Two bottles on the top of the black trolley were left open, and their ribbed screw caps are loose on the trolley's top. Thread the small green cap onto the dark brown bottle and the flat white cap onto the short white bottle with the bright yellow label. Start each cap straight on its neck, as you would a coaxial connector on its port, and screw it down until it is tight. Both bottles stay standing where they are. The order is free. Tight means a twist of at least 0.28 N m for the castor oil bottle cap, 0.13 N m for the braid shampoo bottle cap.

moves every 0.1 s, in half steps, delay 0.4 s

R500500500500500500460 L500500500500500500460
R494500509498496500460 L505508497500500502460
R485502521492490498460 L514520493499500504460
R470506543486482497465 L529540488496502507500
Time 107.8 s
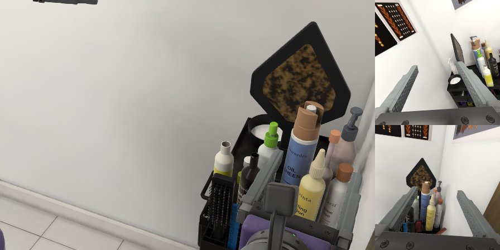C538 R541589346545507589589497455080e411567298 L461578463600507500497537407080e424562362

R456508564478470495500 L545560481494504511500
R443510576473462492500 L554576477493504515462
R436512580470456489500 L559582474492504517500
R435514576468454487500 L559584474492504517500
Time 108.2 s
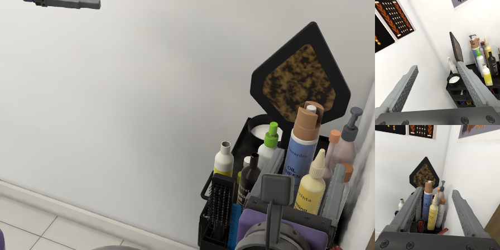C538 R538589352538512592592494462046e411567295 L464583461600510499496535407078e424562361

R436516568466452485500 L559584474494504517500
R442518559467452483500 L559584472494504517500
R450518551467452481500 L559584472492504517500
R460520543468454479500 L559584474492504517500
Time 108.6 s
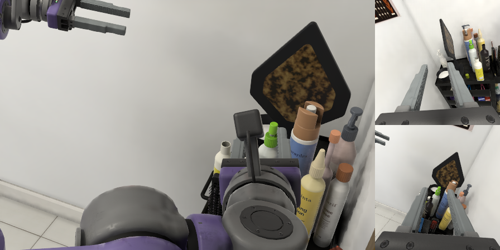C538 R524592368510531595598481495040e417564287 L477601456598521495489529405040e421562359

R470522536468454479500 L559584474492504517500
R483522531468454477500 L559584474492504517500
R494522527469456475500 L559584474492504517500
R505522524469458473500 L557584473492504517500
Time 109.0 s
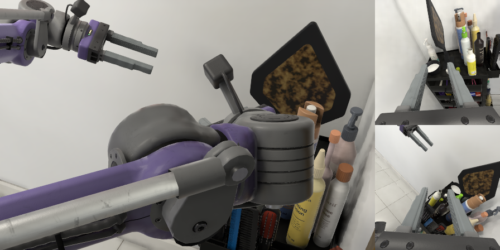C538 R513596380485554583589471536040e429562283 L490619450594532490482522404040e418561361

R518520520467458471500 L557584473494504517500
R531518519467460471500 L557584473494504517500
R543516519467460471500 L559584472492504517500
R555514520467460471500 L557580473492504517500
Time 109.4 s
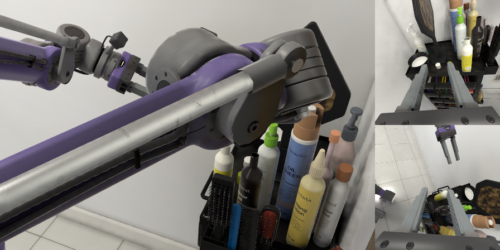C538 R511601386473576559565469570040e445560288 L504638444589542485477514404040e418561370

R565510522468462469500 L552576476492504517500
R571506521468466469500 L541562480495502513500
R575500522468468469500 L530542486496502509500
R564498518475474474500 L516522491
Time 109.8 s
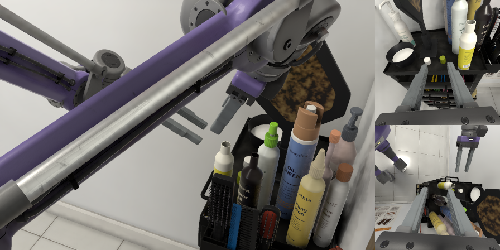C538 R520605390478593530533478592040e461563301 L517657438583552479473505404040e425563383

R544498514483482484500 L505508497
R525498507490490490500
hold
hold
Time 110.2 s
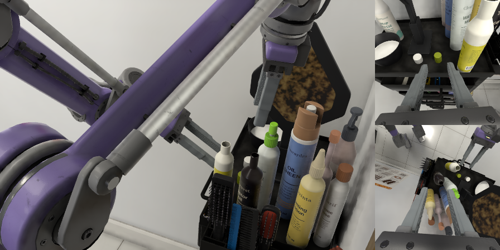C538 R536605395496600505506496600040e474572319 L524667434579557476471500404040e431565389

R500500498500496500500 L502500500
R502500500500476500500 L509506498
R502500500500450500500 L515512495
R500500500500422500500 L528522492
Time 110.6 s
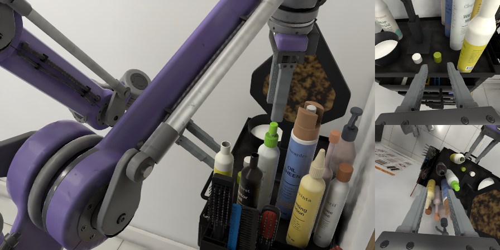C538 R539605396500600500502500600040e477575324 L524667434579557476471500404040e431565390

R500500500500402500500 L539528488
R500500500500394500500 L542532486
R500500500500392500500 L539530488
R500500500500392500500 L533524491
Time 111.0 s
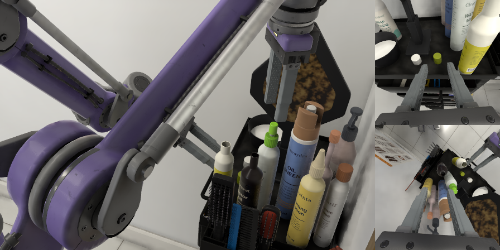C538 R539605396500600500466500594040e477575324 L527670433579557476471500404040e434567392

R500500500500396500500 L524518493
R500500500500414500500 L515512495
R500500500500436500500 L509506496
R500500500500464500500 L504502499
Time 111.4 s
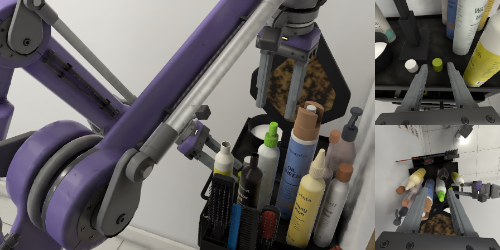C538 R539605396500600500408500540040e477575324 L536676431579557476471500404040e440570396

hold
hold
L500500500500500500461
hold
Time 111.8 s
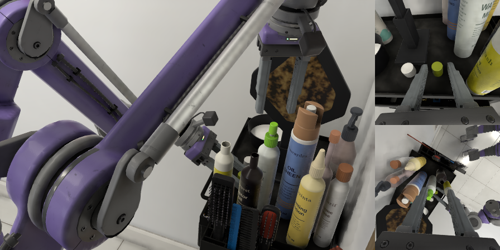C538 R539605396500600500400500491040e477575324 L538678430579557476471500404040e442571397

hold
hold
hold
hold
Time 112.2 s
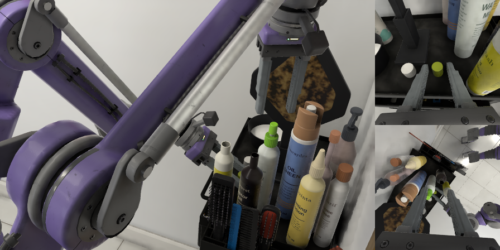C538 R539605396500600500400500491040e477575324 L538678430579557476471500404022e442571397

R500500500500486500500 L498490502
R500500500500470500500 L494476501
R498500500500456500500 L490454500
R498500500500446500500 L488434497
R500500500500442500500 L490416492
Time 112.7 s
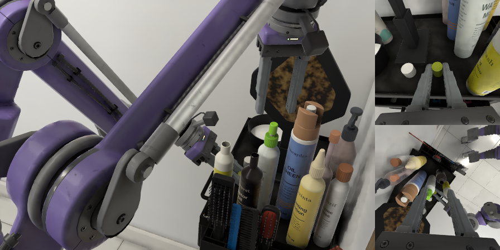C538 R539605396500600500401500487040e477575324 L538677430579557476471500404020e441571396

R500500500500442500500 L491406486
R500500498500442500500 L491402484
R500500500500442500500 L492402482500498500500
R500500500500442500500 L489410475
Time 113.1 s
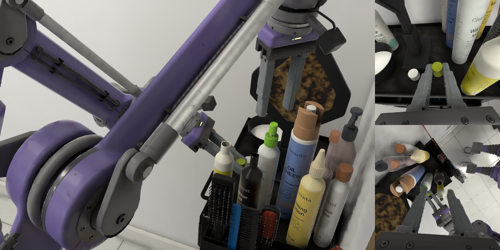C538 R539605396500600500413500450040e477575324 L536663429578558476471500404020e432565388

R500500500500440500500 L483422464500498498500
R500500500500440500500 L474444447
R500500500500442500500 L465466433498498498500
R500500500500442500500 L463480427498496500500
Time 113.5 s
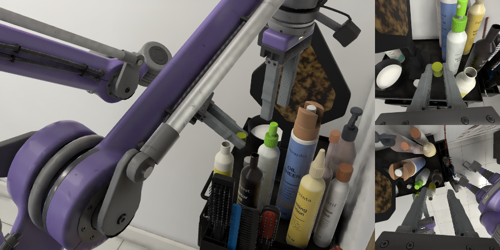C538 R539605396500600500443500418040e477575324 L534642425578558477472500404020e418561375

R500500500500444500500 L464486431500496500500
R500500500500452500500 L474490447
R500500500500464500500 L483496466
R502500500500482500500 L493498484
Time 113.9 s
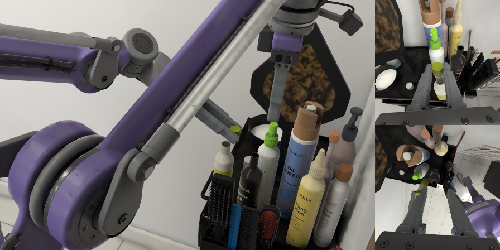C538 R539605396500600500485500401040e477575324 L527633411579558479474500403020e403561362

hold
R500500500 L500500500
hold
L500500500
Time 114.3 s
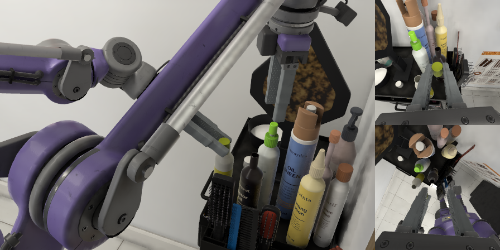C538 R539605396500600500512500401040e477575324 L523632403579557480475500403020e394563358

L507496497
L515492495
L528488492
L539486490
L543488489
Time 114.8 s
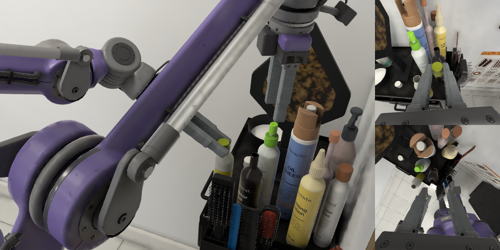C538 R539605396500600500512500401040e477575324 L523631403579557480475500403020e394563358

L543490489
L535496489
L524502493
L513506497
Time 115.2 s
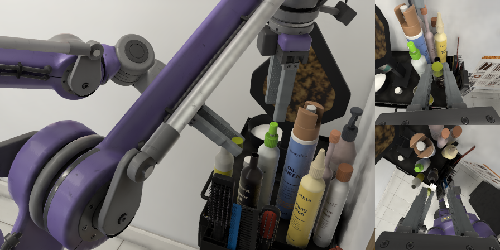C538 R539605396500600500512500401040e477575324 L531629401579558480475500403020e396562362

L504508499
L500508500
L500506500
L500504500
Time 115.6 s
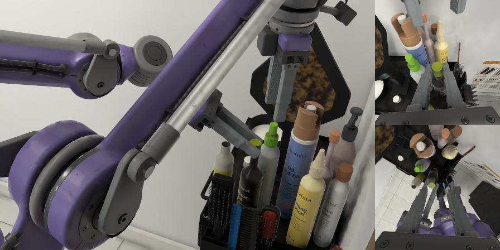C538 R539605396500600500512500401040e477575324 L537629399579557480475500403020e400561366

L500504500
hold
hold
hold
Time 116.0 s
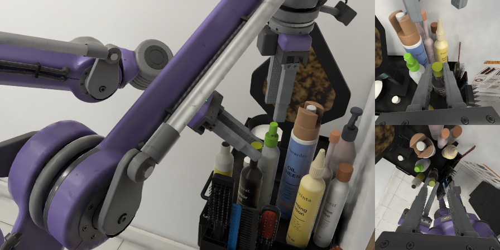C538 R539605396500600500512500401040e477575324 L537630399579557480475500403020e400561366

L500502500
L500504500
L500508500
L500512500
L500514500
L500514500
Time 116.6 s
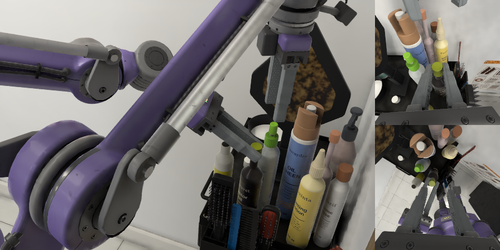C538 R539605396500600500512500401040e477575324 L537631399579557480475500403020e400561366

L500510500
L500506500
hold
L500502500500500500528
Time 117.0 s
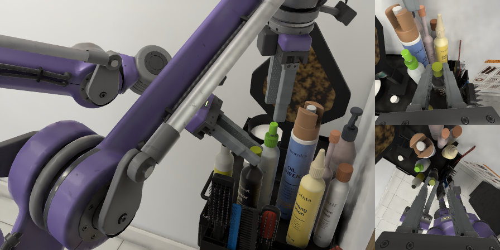C538 R539605396500600500512500401040e477575324 L537633399579557480475500403020e402561367

hold
hold
hold
hold
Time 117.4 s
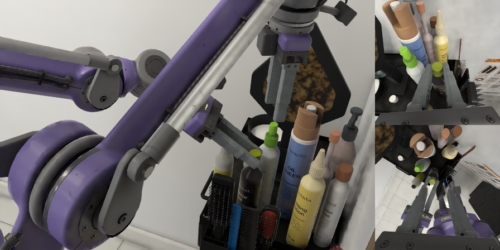C538 R539605396500600500512500401040e477575324 L537634399579557480475500403020e402561367

hold
R500502502
R497514503 L500506500499500496500
R493528505 L500516500498500491500
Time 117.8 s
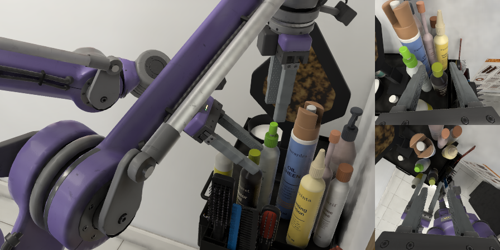C538 R539605396500600500512500401040e477575324 L537635399579557480475500403048e402561367

R488550510 L500528500495500485500
R485568513 L500536502494500478500
R485574513500498500500 L500542502495500476500
R488570510 L500540500494500478500
R495552505 L498530500496500483500
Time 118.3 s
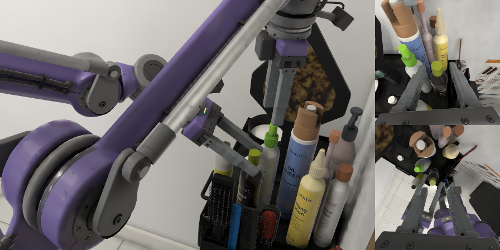C538 R538609397500600500512500401040e475573321 L537637399582553479475500403048e404560368

R498532502 L498520500496500489500
R498516500
R500504500 L500502500
hold
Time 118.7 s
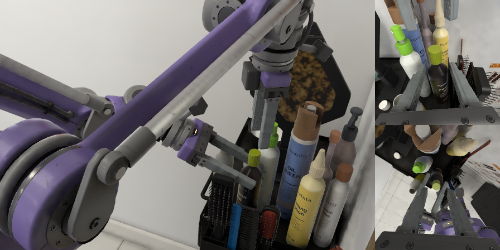C538 R535625399500600500513500401040e472570318 L537646399590538477475500403048e414560373

L500500500500500500460
R500500500 L500500500500500500460
L500500500500500500460
L500500500500500500490
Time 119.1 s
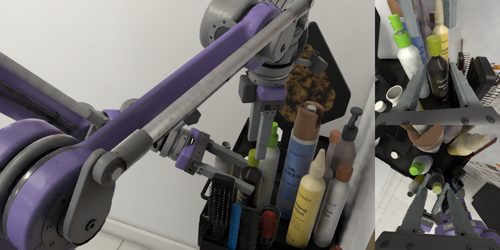C538 R535628400500600500513500401040e472570318 L536647399591534477475500403048e416561374

L500500500500500500490
L500500500500500500490
hold
hold
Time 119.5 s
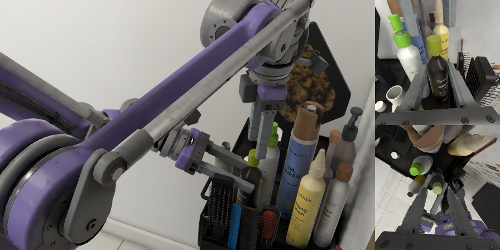C538 R535628400500600500513500401040e472570318 L536647399591534477475500403040e416561374

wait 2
R500508500
R500516500
R500524500
R500530500
R498526500
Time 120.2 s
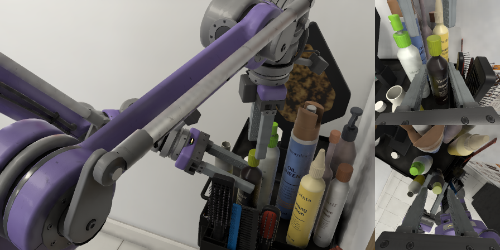C538 R535628400500600500513500401040e472570318 L536647399591534477475500403040e416561374

R498518500
R500508502
hold
R500500500
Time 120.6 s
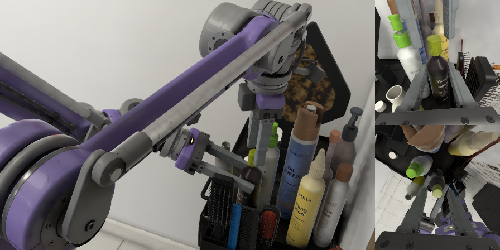C538 R535634400500600500513500401040e471570317 L536647399591534477475500403040e416561374

R500500500500500500461
hold
R500500500
hold
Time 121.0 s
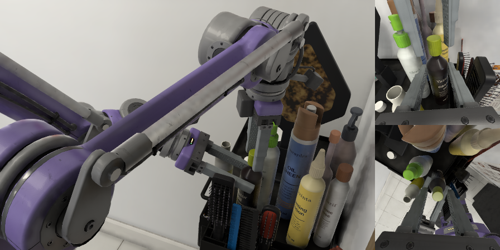C538 R535635400500600500513500401040e471570317 L536647399591534477475500403040e416561374

hold
hold
R500500500500504500500
R500500500500524500500
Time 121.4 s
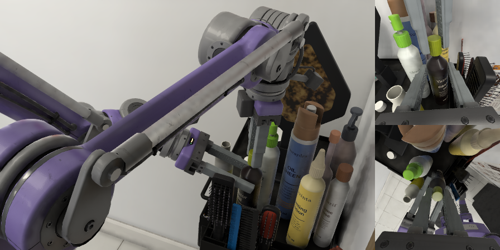C538 R535635400500600500513500401020e471570317 L536647399591534477475500403040e416561374

R500500500500548500500
R500500500500574500500
R500500500500596500500
R500502500500606500500
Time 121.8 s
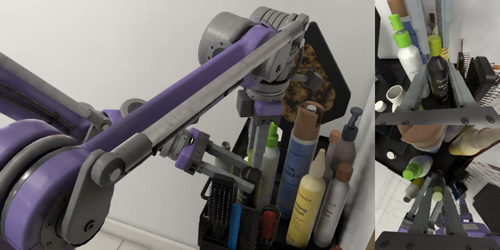C538 R535635400500600500509500400020e471570317 L536647399591534477475500403040e416561374

R500502500500608500500
R500502500500608500500
R500502500500608500500
R500502500498608500500
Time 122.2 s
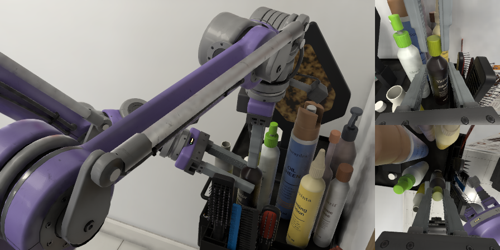C538 R535635400500600500450500413020e471570317 L536647399591534477475500403040e416561374

R500502500498608500500
R500502500500608500500
R500502500500608500500
R502502500500608500500
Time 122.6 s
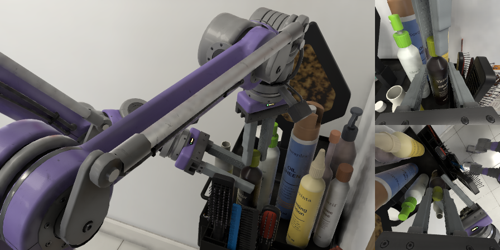C538 R535635400500600500403500477020e471570317 L536647399591534477475500403040e416561374

R502502500500608500500
R500502500500608500500
R500502500500608500500
R500502500500608500500
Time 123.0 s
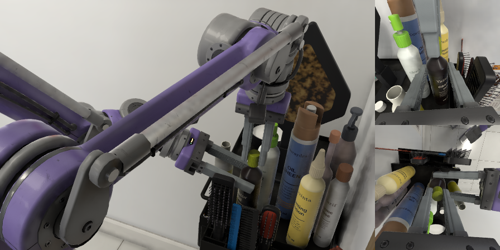C538 R535636400500600500417500556020e471570317 L536647399591534477475500403040e416561374

R502502500500608500500
R500502500500606500500
R500502500500608500500
R500502500500608500500
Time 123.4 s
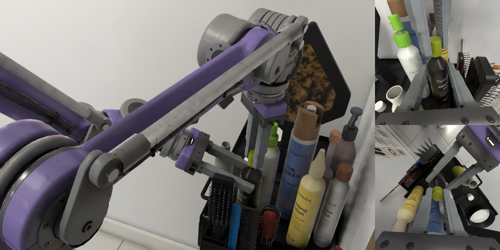C538 R535636400500600500485500599020e471570317 L536647399591534477475500403040e416561374

R500502500500606500500
R500502500500596500500
R500502500500584500500
R500502500500566500500
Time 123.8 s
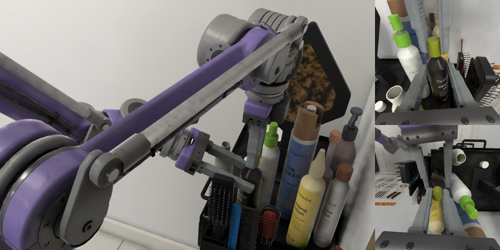C538 R535636400500600500562500579020e471570317 L536647399591534477475500403040e416561374

R500502500500550500500
R500502500500530500500
hold
hold
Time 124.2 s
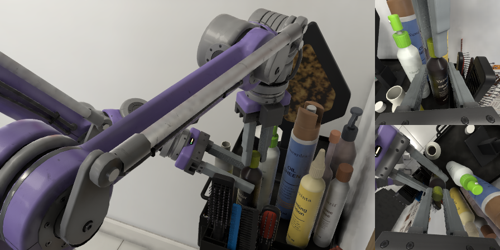C538 R535636400500600500597500523020e471570317 L536647399591534476474500403040e417561374

R502502500500502500519 L500500502500496500510
L500500502500496500508
hold
L500500500
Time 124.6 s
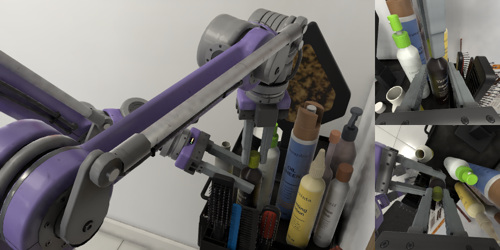C538 R535636400500600500600500507020e471570317 L536647399591534475474500404040e417561374

R498496500 L498500500
R498488500 L487496503
R500474500 L472488508
R500458502500494500500 L448480513
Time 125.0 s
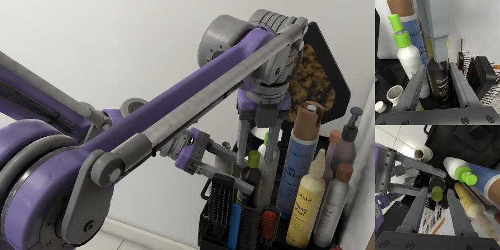C538 R535636400500600500600500506039e471570317 L536647399591534476475500403048e416561374

R497446505500486500500 L426474519
R492444510500470500500 L419472526
R488450516500452500504 L425474533502500502500
R487460522500438500500 L446488550503502507500
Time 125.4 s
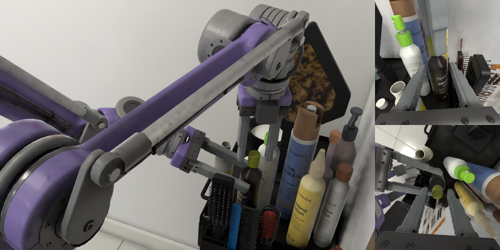C538 R535632400500600500600500506039e471570318 L532646401591534477475500403048e411560370

R486466526500428500500 L471504567502506509495
R486470528500422500500 L498516587504508511500
R485472530500422502500 L511528601505508515500
R486474526500428502500 L515532603505508515500
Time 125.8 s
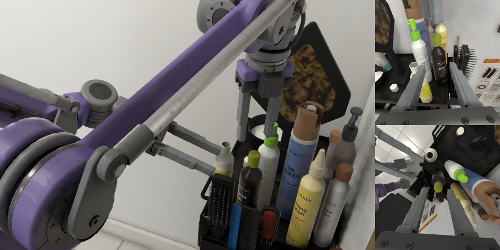C538 R533620402500600500594500534039e472571321 L515640407591536477475500403048e404561358

R485476521500436500500 L515530603505508515500
R488482516500452500500 L515530601505506515500
R494488509500470500500 L518534596505506515500
R497494505500484500500 L525542573505506513500
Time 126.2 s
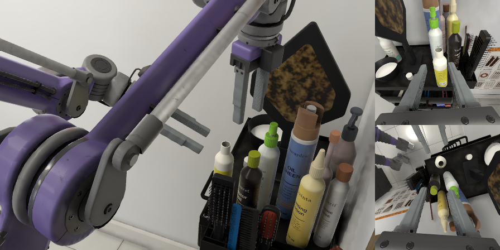C538 R530614408500600500560500580043e474575327 L514644426585545473470501405043e419561374

R500498502 L533550546504504509500
L542558515
L546560494502500502500
L540548486
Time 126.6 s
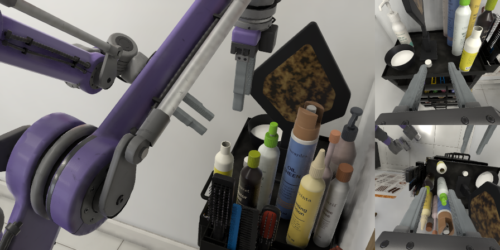C538 R528610411500600500532500595043e475577330 L518652448578555470464500407043e429565392

L525532489
L511516494
hold
hold
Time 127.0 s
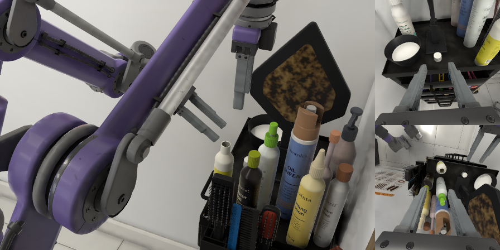C538 R528610411500600500531500595043e475577330 L527664450576557470463500407043e437570400

hold
R500500500500476500500 L507506497
R500500500500446500500 L515512495
R500500500500420500500 L527522489
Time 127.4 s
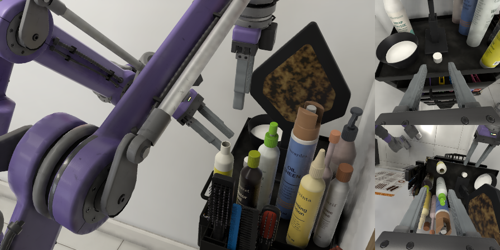C538 R528610411500600500531500595043e475577330 L530667449576558470463500407043e438571401

R500500500500402500500 L538528484
R500500500500396500500 L543530483
R500500500500394500500 L540530484
R500500500500392500500 L531526488
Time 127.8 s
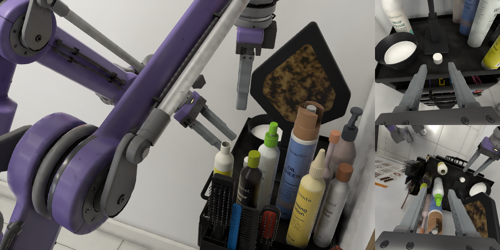C538 R528610411500600500495500600043e475577330 L533670448576558470463500407043e440572402

R500500500500396500500 L522518491
R500500500500412500500 L514510493
R500500500500434500500 L509506496
R500500500500464500500
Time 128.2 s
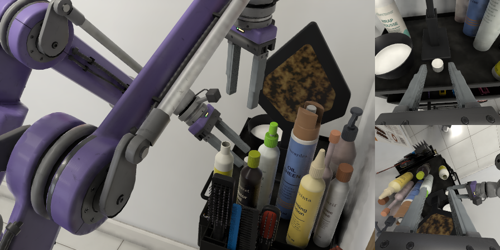C538 R528610411500600500424500565043e475577330 L541676445576558470463500407043e445576405

hold
hold
L500500500500500500460
L500500500500500500460
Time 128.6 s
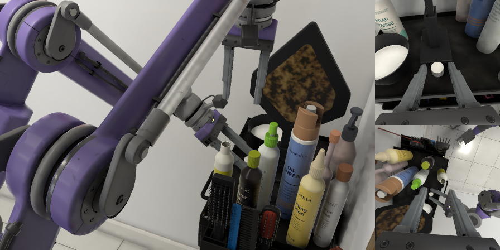C538 R528610411500600500402500521043e475577330 L544678444576558470463500407043e447577405

L500500500500500500460
L500500500500500500461
hold
hold
hold
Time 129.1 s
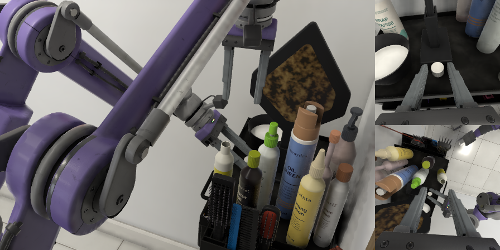C538 R528610411500600500402500520043e475577330 L544678444576558470463500407025e447577405

hold
R500500500498480500500 L495490503
R500500500498456500500 L487478503
R500500500500436500500 L477462503
R500500500500420500500 L467448501
R498500500500414500500 L460438487
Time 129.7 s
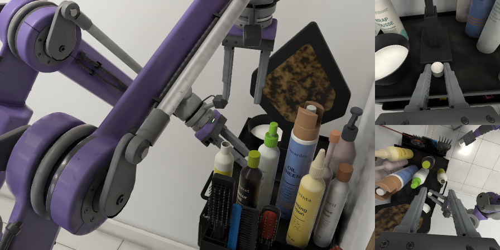C538 R528610411500600500401500515043e475577330 L543677444576558470463500407024e446577405

R498500500500412500500 L455432470
R500500498500412500500 L451428453
R500500498500412500500 L449428444
R500500500500412500500 L449428442
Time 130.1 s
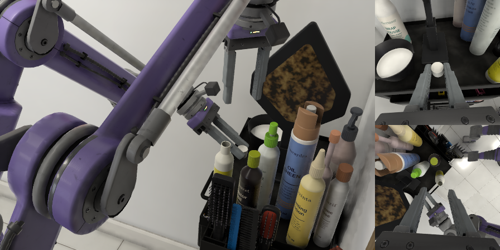C538 R528610412500600500409500459043e475577330 L536666443576558470463500407024e439571399

R500500502500414500500 L449430442
R500500500500414500500 L451432444
R500500500500414500500 L456438450
R500500500500428500500 L468452460
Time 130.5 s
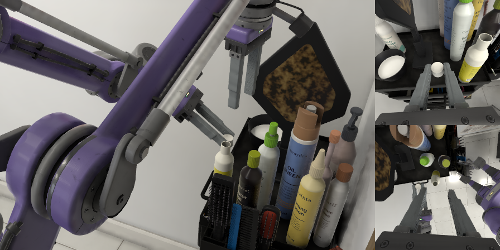C538 R528610411500600500454500411043e475577330 L525650432576558470463501407024e424562381

R500500500500448500500 L479470475
R502500500500472500500 L490486490
hold
L500500500
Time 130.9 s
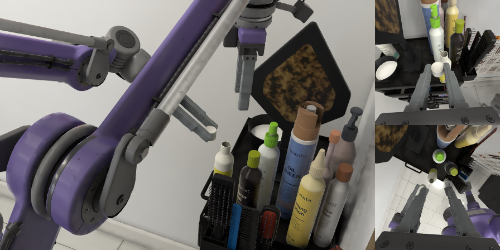C538 R527610411500600500514500401043e475577330 L516637421576558470463501407024e411561364

R500500500500500500500
hold
hold
L509500498
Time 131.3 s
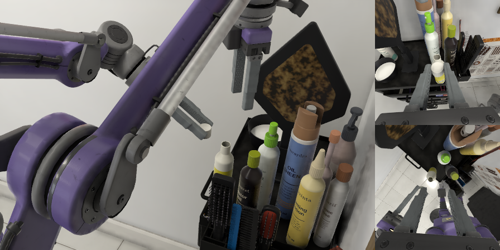C538 R528610411500600500526500403043e475577330 L514635420576558470463500407024e409561362

L518500494
L529502488
L538502484
L538504486
L529504490
L518506494
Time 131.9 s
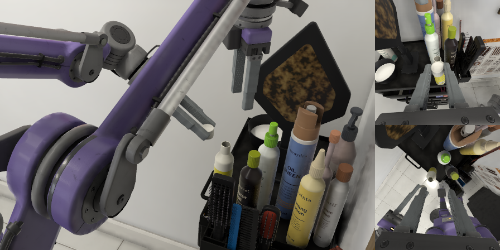C538 R528610411500600500526500403043e475577330 L517635419576558470463500407024e409561364

L507508495
L502508500
L500506500
L500506500
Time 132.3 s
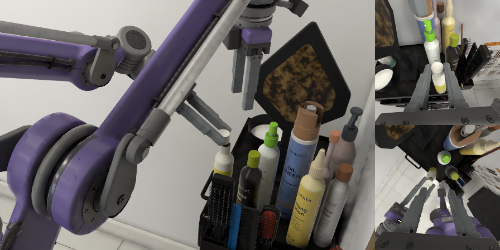C538 R528610411500600500526500403043e475577330 L524636416576558470463500407024e410560367

hold
hold
hold
L500504500
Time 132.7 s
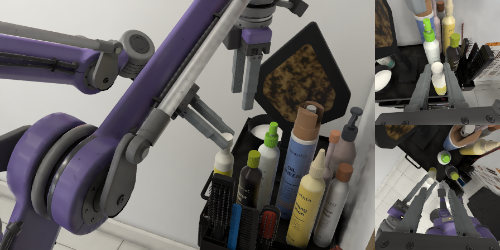C538 R528610411500600500526500403043e475577330 L525638416576558470463500407024e411560367

L500506500
L500508500
L500510500
L500510500
L500508500
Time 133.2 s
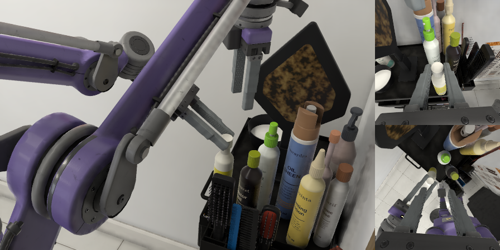C538 R528610411500600500526500403043e475577330 L525639416576558470463500407024e411560368

hold
L500502500500500500530
hold
hold
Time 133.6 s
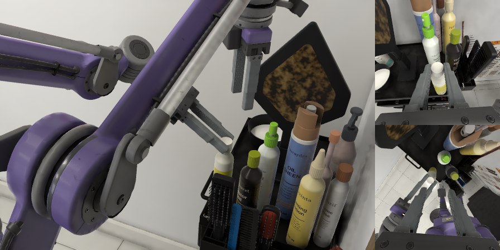C538 R528610411500600500526500403043e475577330 L525641416576558470463500407024e412560369

hold
hold
hold
R498502502
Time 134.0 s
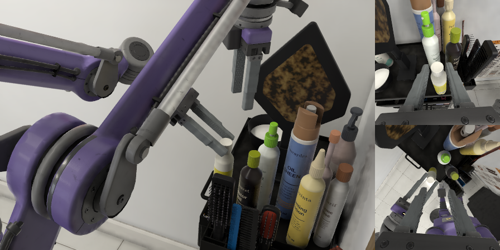C538 R528610411500600500526500403043e475577330 L525641416576557470463500407048e412560369

R497514503 L500510500498500498500
R494530507 L500522500499500496500
R489554514 L502540500497500493500
R484574519 L502554500496500491500
R486582517 L502560500496500491500
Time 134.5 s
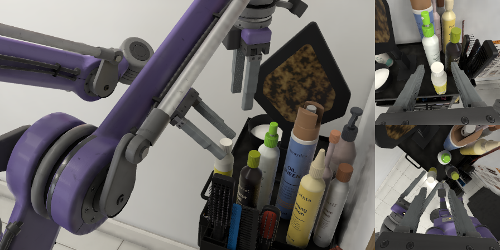C538 R527611412500600500526500403043e474576330 L525642415577557470463500407054e413560369

R491576514 L502558500496500491500
R494556509 L500544500497500493500
R497536503 L500528500499500496500
R498516500 L500514498
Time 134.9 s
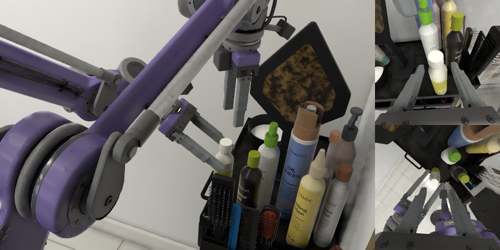C538 R524626415500600500526500403043e472574327 L525653415580551468463500407054e420561376

hold
R500500500
L500500500500500500460
L500500500500500500460
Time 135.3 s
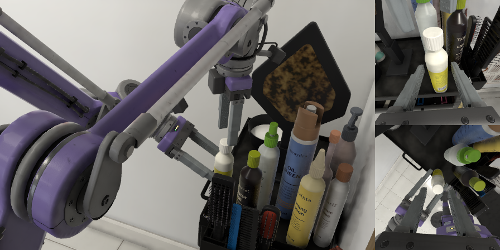C538 R524635416500600500526500403043e472574326 L526660415582547468463500407054e426563382

L500500500500500500460
L500500500500500500460
L500500500500500500465
hold
hold
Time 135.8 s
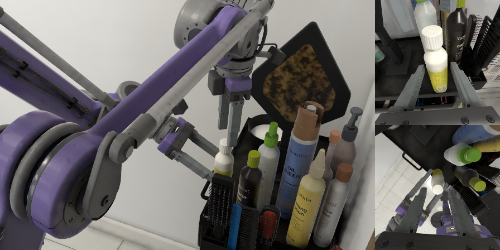C538 R524635416500600500526500403043e472574326 L526660415582547468463500407038e426563382

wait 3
R500508500
R500516500
R500524500
R500528500
R500526498
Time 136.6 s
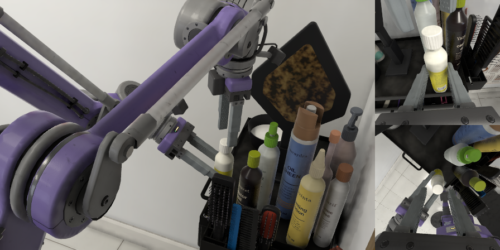C538 R524636416500600500526500403043e472574326 L526660415582547468463500407035e426563382

R500518498
R500508500
hold
R500502500500500500460
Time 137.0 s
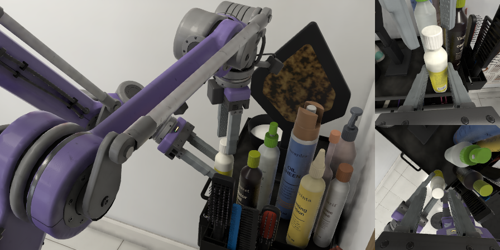C538 R524641416500600500526500403043e472573326 L526660415582547468463500407035e426563382

R500502500500500500460
R500500500500500500460
R500498500500500500467
hold
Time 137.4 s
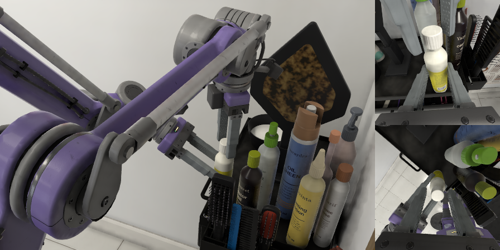C538 R524642416500600500526500403043e472573326 L526660415582547468463500407035e426563382

hold
R500500500500504500500
R500500500500522500500
R500500500500546500500
R500500500500574500500
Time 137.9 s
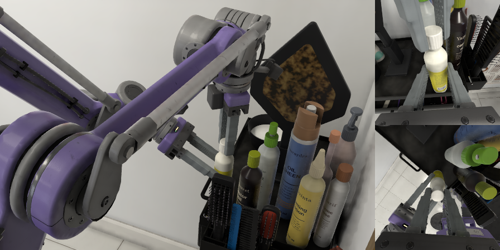C538 R524642416500600500526500403024e472573326 L526660415582547468463500407035e426563382

R500500500500596500500
R500500500500606500500
R500500500500608500500
R500500500500606500500
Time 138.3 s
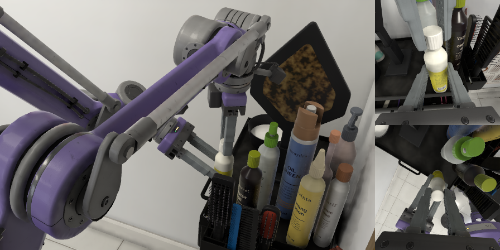C538 R524643416500600500492500400024e472574326 L526660415582547468463500407035e426563382

R500500500500606500500
R500500500500608500500
R500500500500608500500
R500500500500606500500
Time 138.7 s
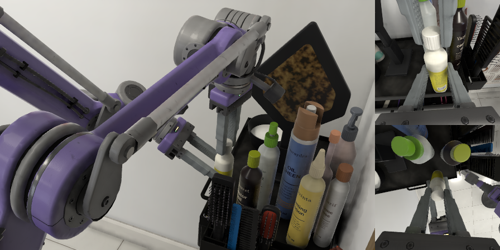C538 R524643416500600500423500437024e472574326 L526660415582547468463500407035e426563382

R500500500500606500500
R500500500500608500500
R500500500500608500500
R500500500500608500500
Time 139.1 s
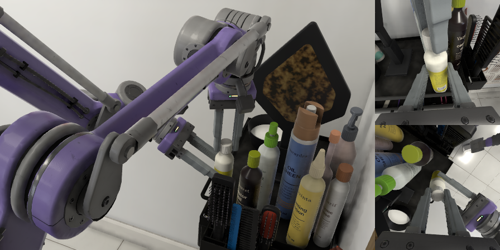C538 R524643416500600500401500513024e472574326 L526660415582547468463500407035e426563382

R500500500500608500500
R500500500500606498500
R500500500500606498500
R500500500500608500500
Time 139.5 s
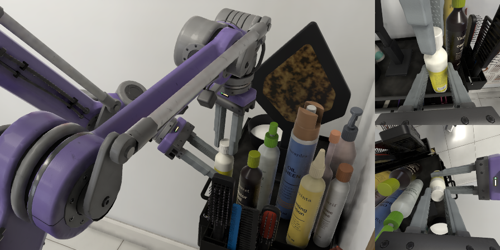C538 R524643416500600500442500581024e472574326 L526660415582547468463500407035e426563382

R500500500500608500500
R500500500500606500500
R500500500500604500500
R500500500500596500500
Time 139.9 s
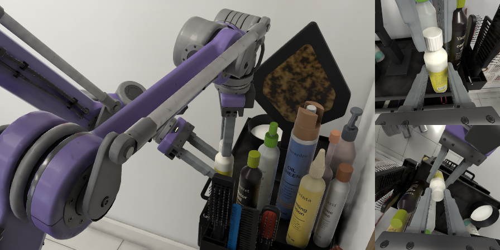C538 R523643416500600500519500598024e472574326 L526660415582547468463500407035e426563382

R500500500500584500500
R500500500500566500500
R500500500500548500500
R500500500500526500500
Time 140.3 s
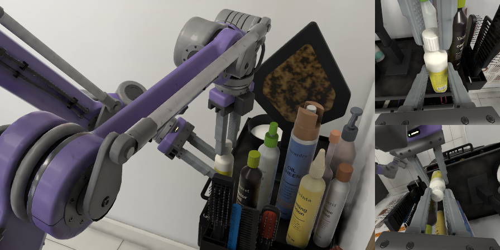C538 R524643416500600500582500557024e472574326 L526660415582547468463500407035e426563382

R500500500500510500500
hold
hold
R500500500500502500519 L500500502500498500519
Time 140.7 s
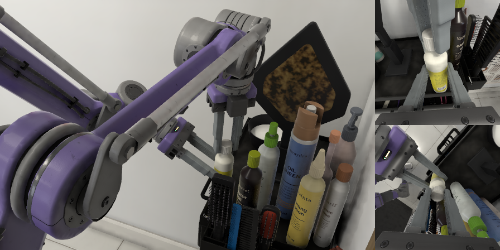C538 R524643416500600500597500524024e472574326 L526660415582547467462500407035e426563382

hold
L500500500
hold
hold
hold
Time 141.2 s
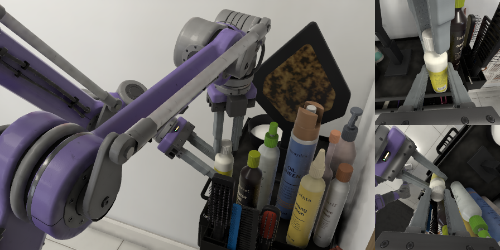C538 R523643416500600500597500524024e472574326 L525660415582547466462500408046e426563383

R500494500 L495498503
R500482500 L484492507
R498464500 L466480515
R498446498 L446468523
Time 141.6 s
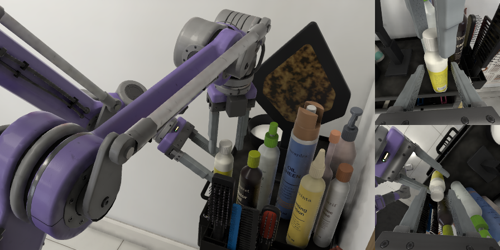C538 R524643416500600500597500523043e472574326 L525660415582547467463500407054e426563382

R495432493 L431460526
R491424486 L427456527
R486424479500500500537 L431454528
R483428474 L437452525
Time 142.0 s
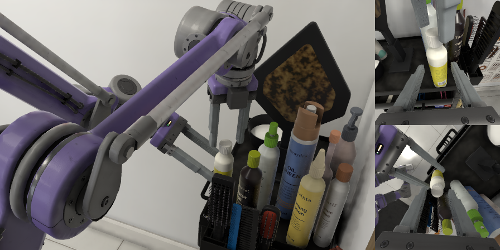C538 R523636416500600500597500523043e471573326 L518655419582547467463500407054e422562378

R483442474 L451456520500500500526
R488460481 L466466513
R494478489 L482478508
R499492496
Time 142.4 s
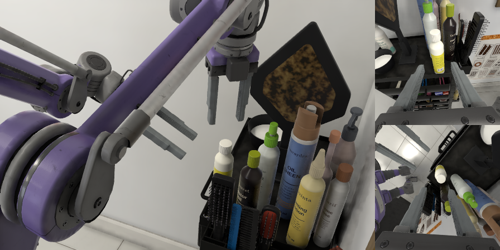C538 R521619412500600500597500523054e470572323 L503645424582547467463500407054e416561368

hold
hold
hold
hold
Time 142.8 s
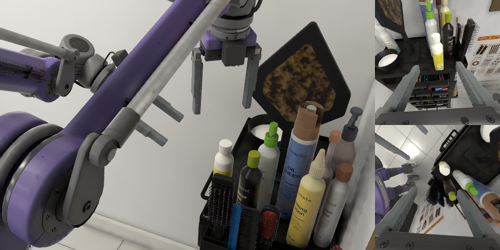C538 R519613409500600500597500523080e469570321 L498640426582547467463500407080e415561364

hold
hold
hold
hold
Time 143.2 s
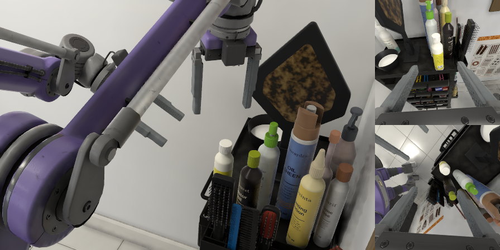C538 R519613409500600500597500523080e469570321 L498640426582547467463500407080e415561364

hold
hold
hold
hold
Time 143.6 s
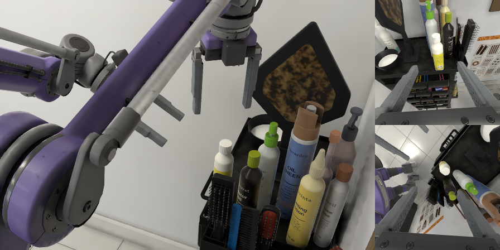C538 R519613409500600500597500523080e469570321 L498640426582547467463500407080e415561364

done
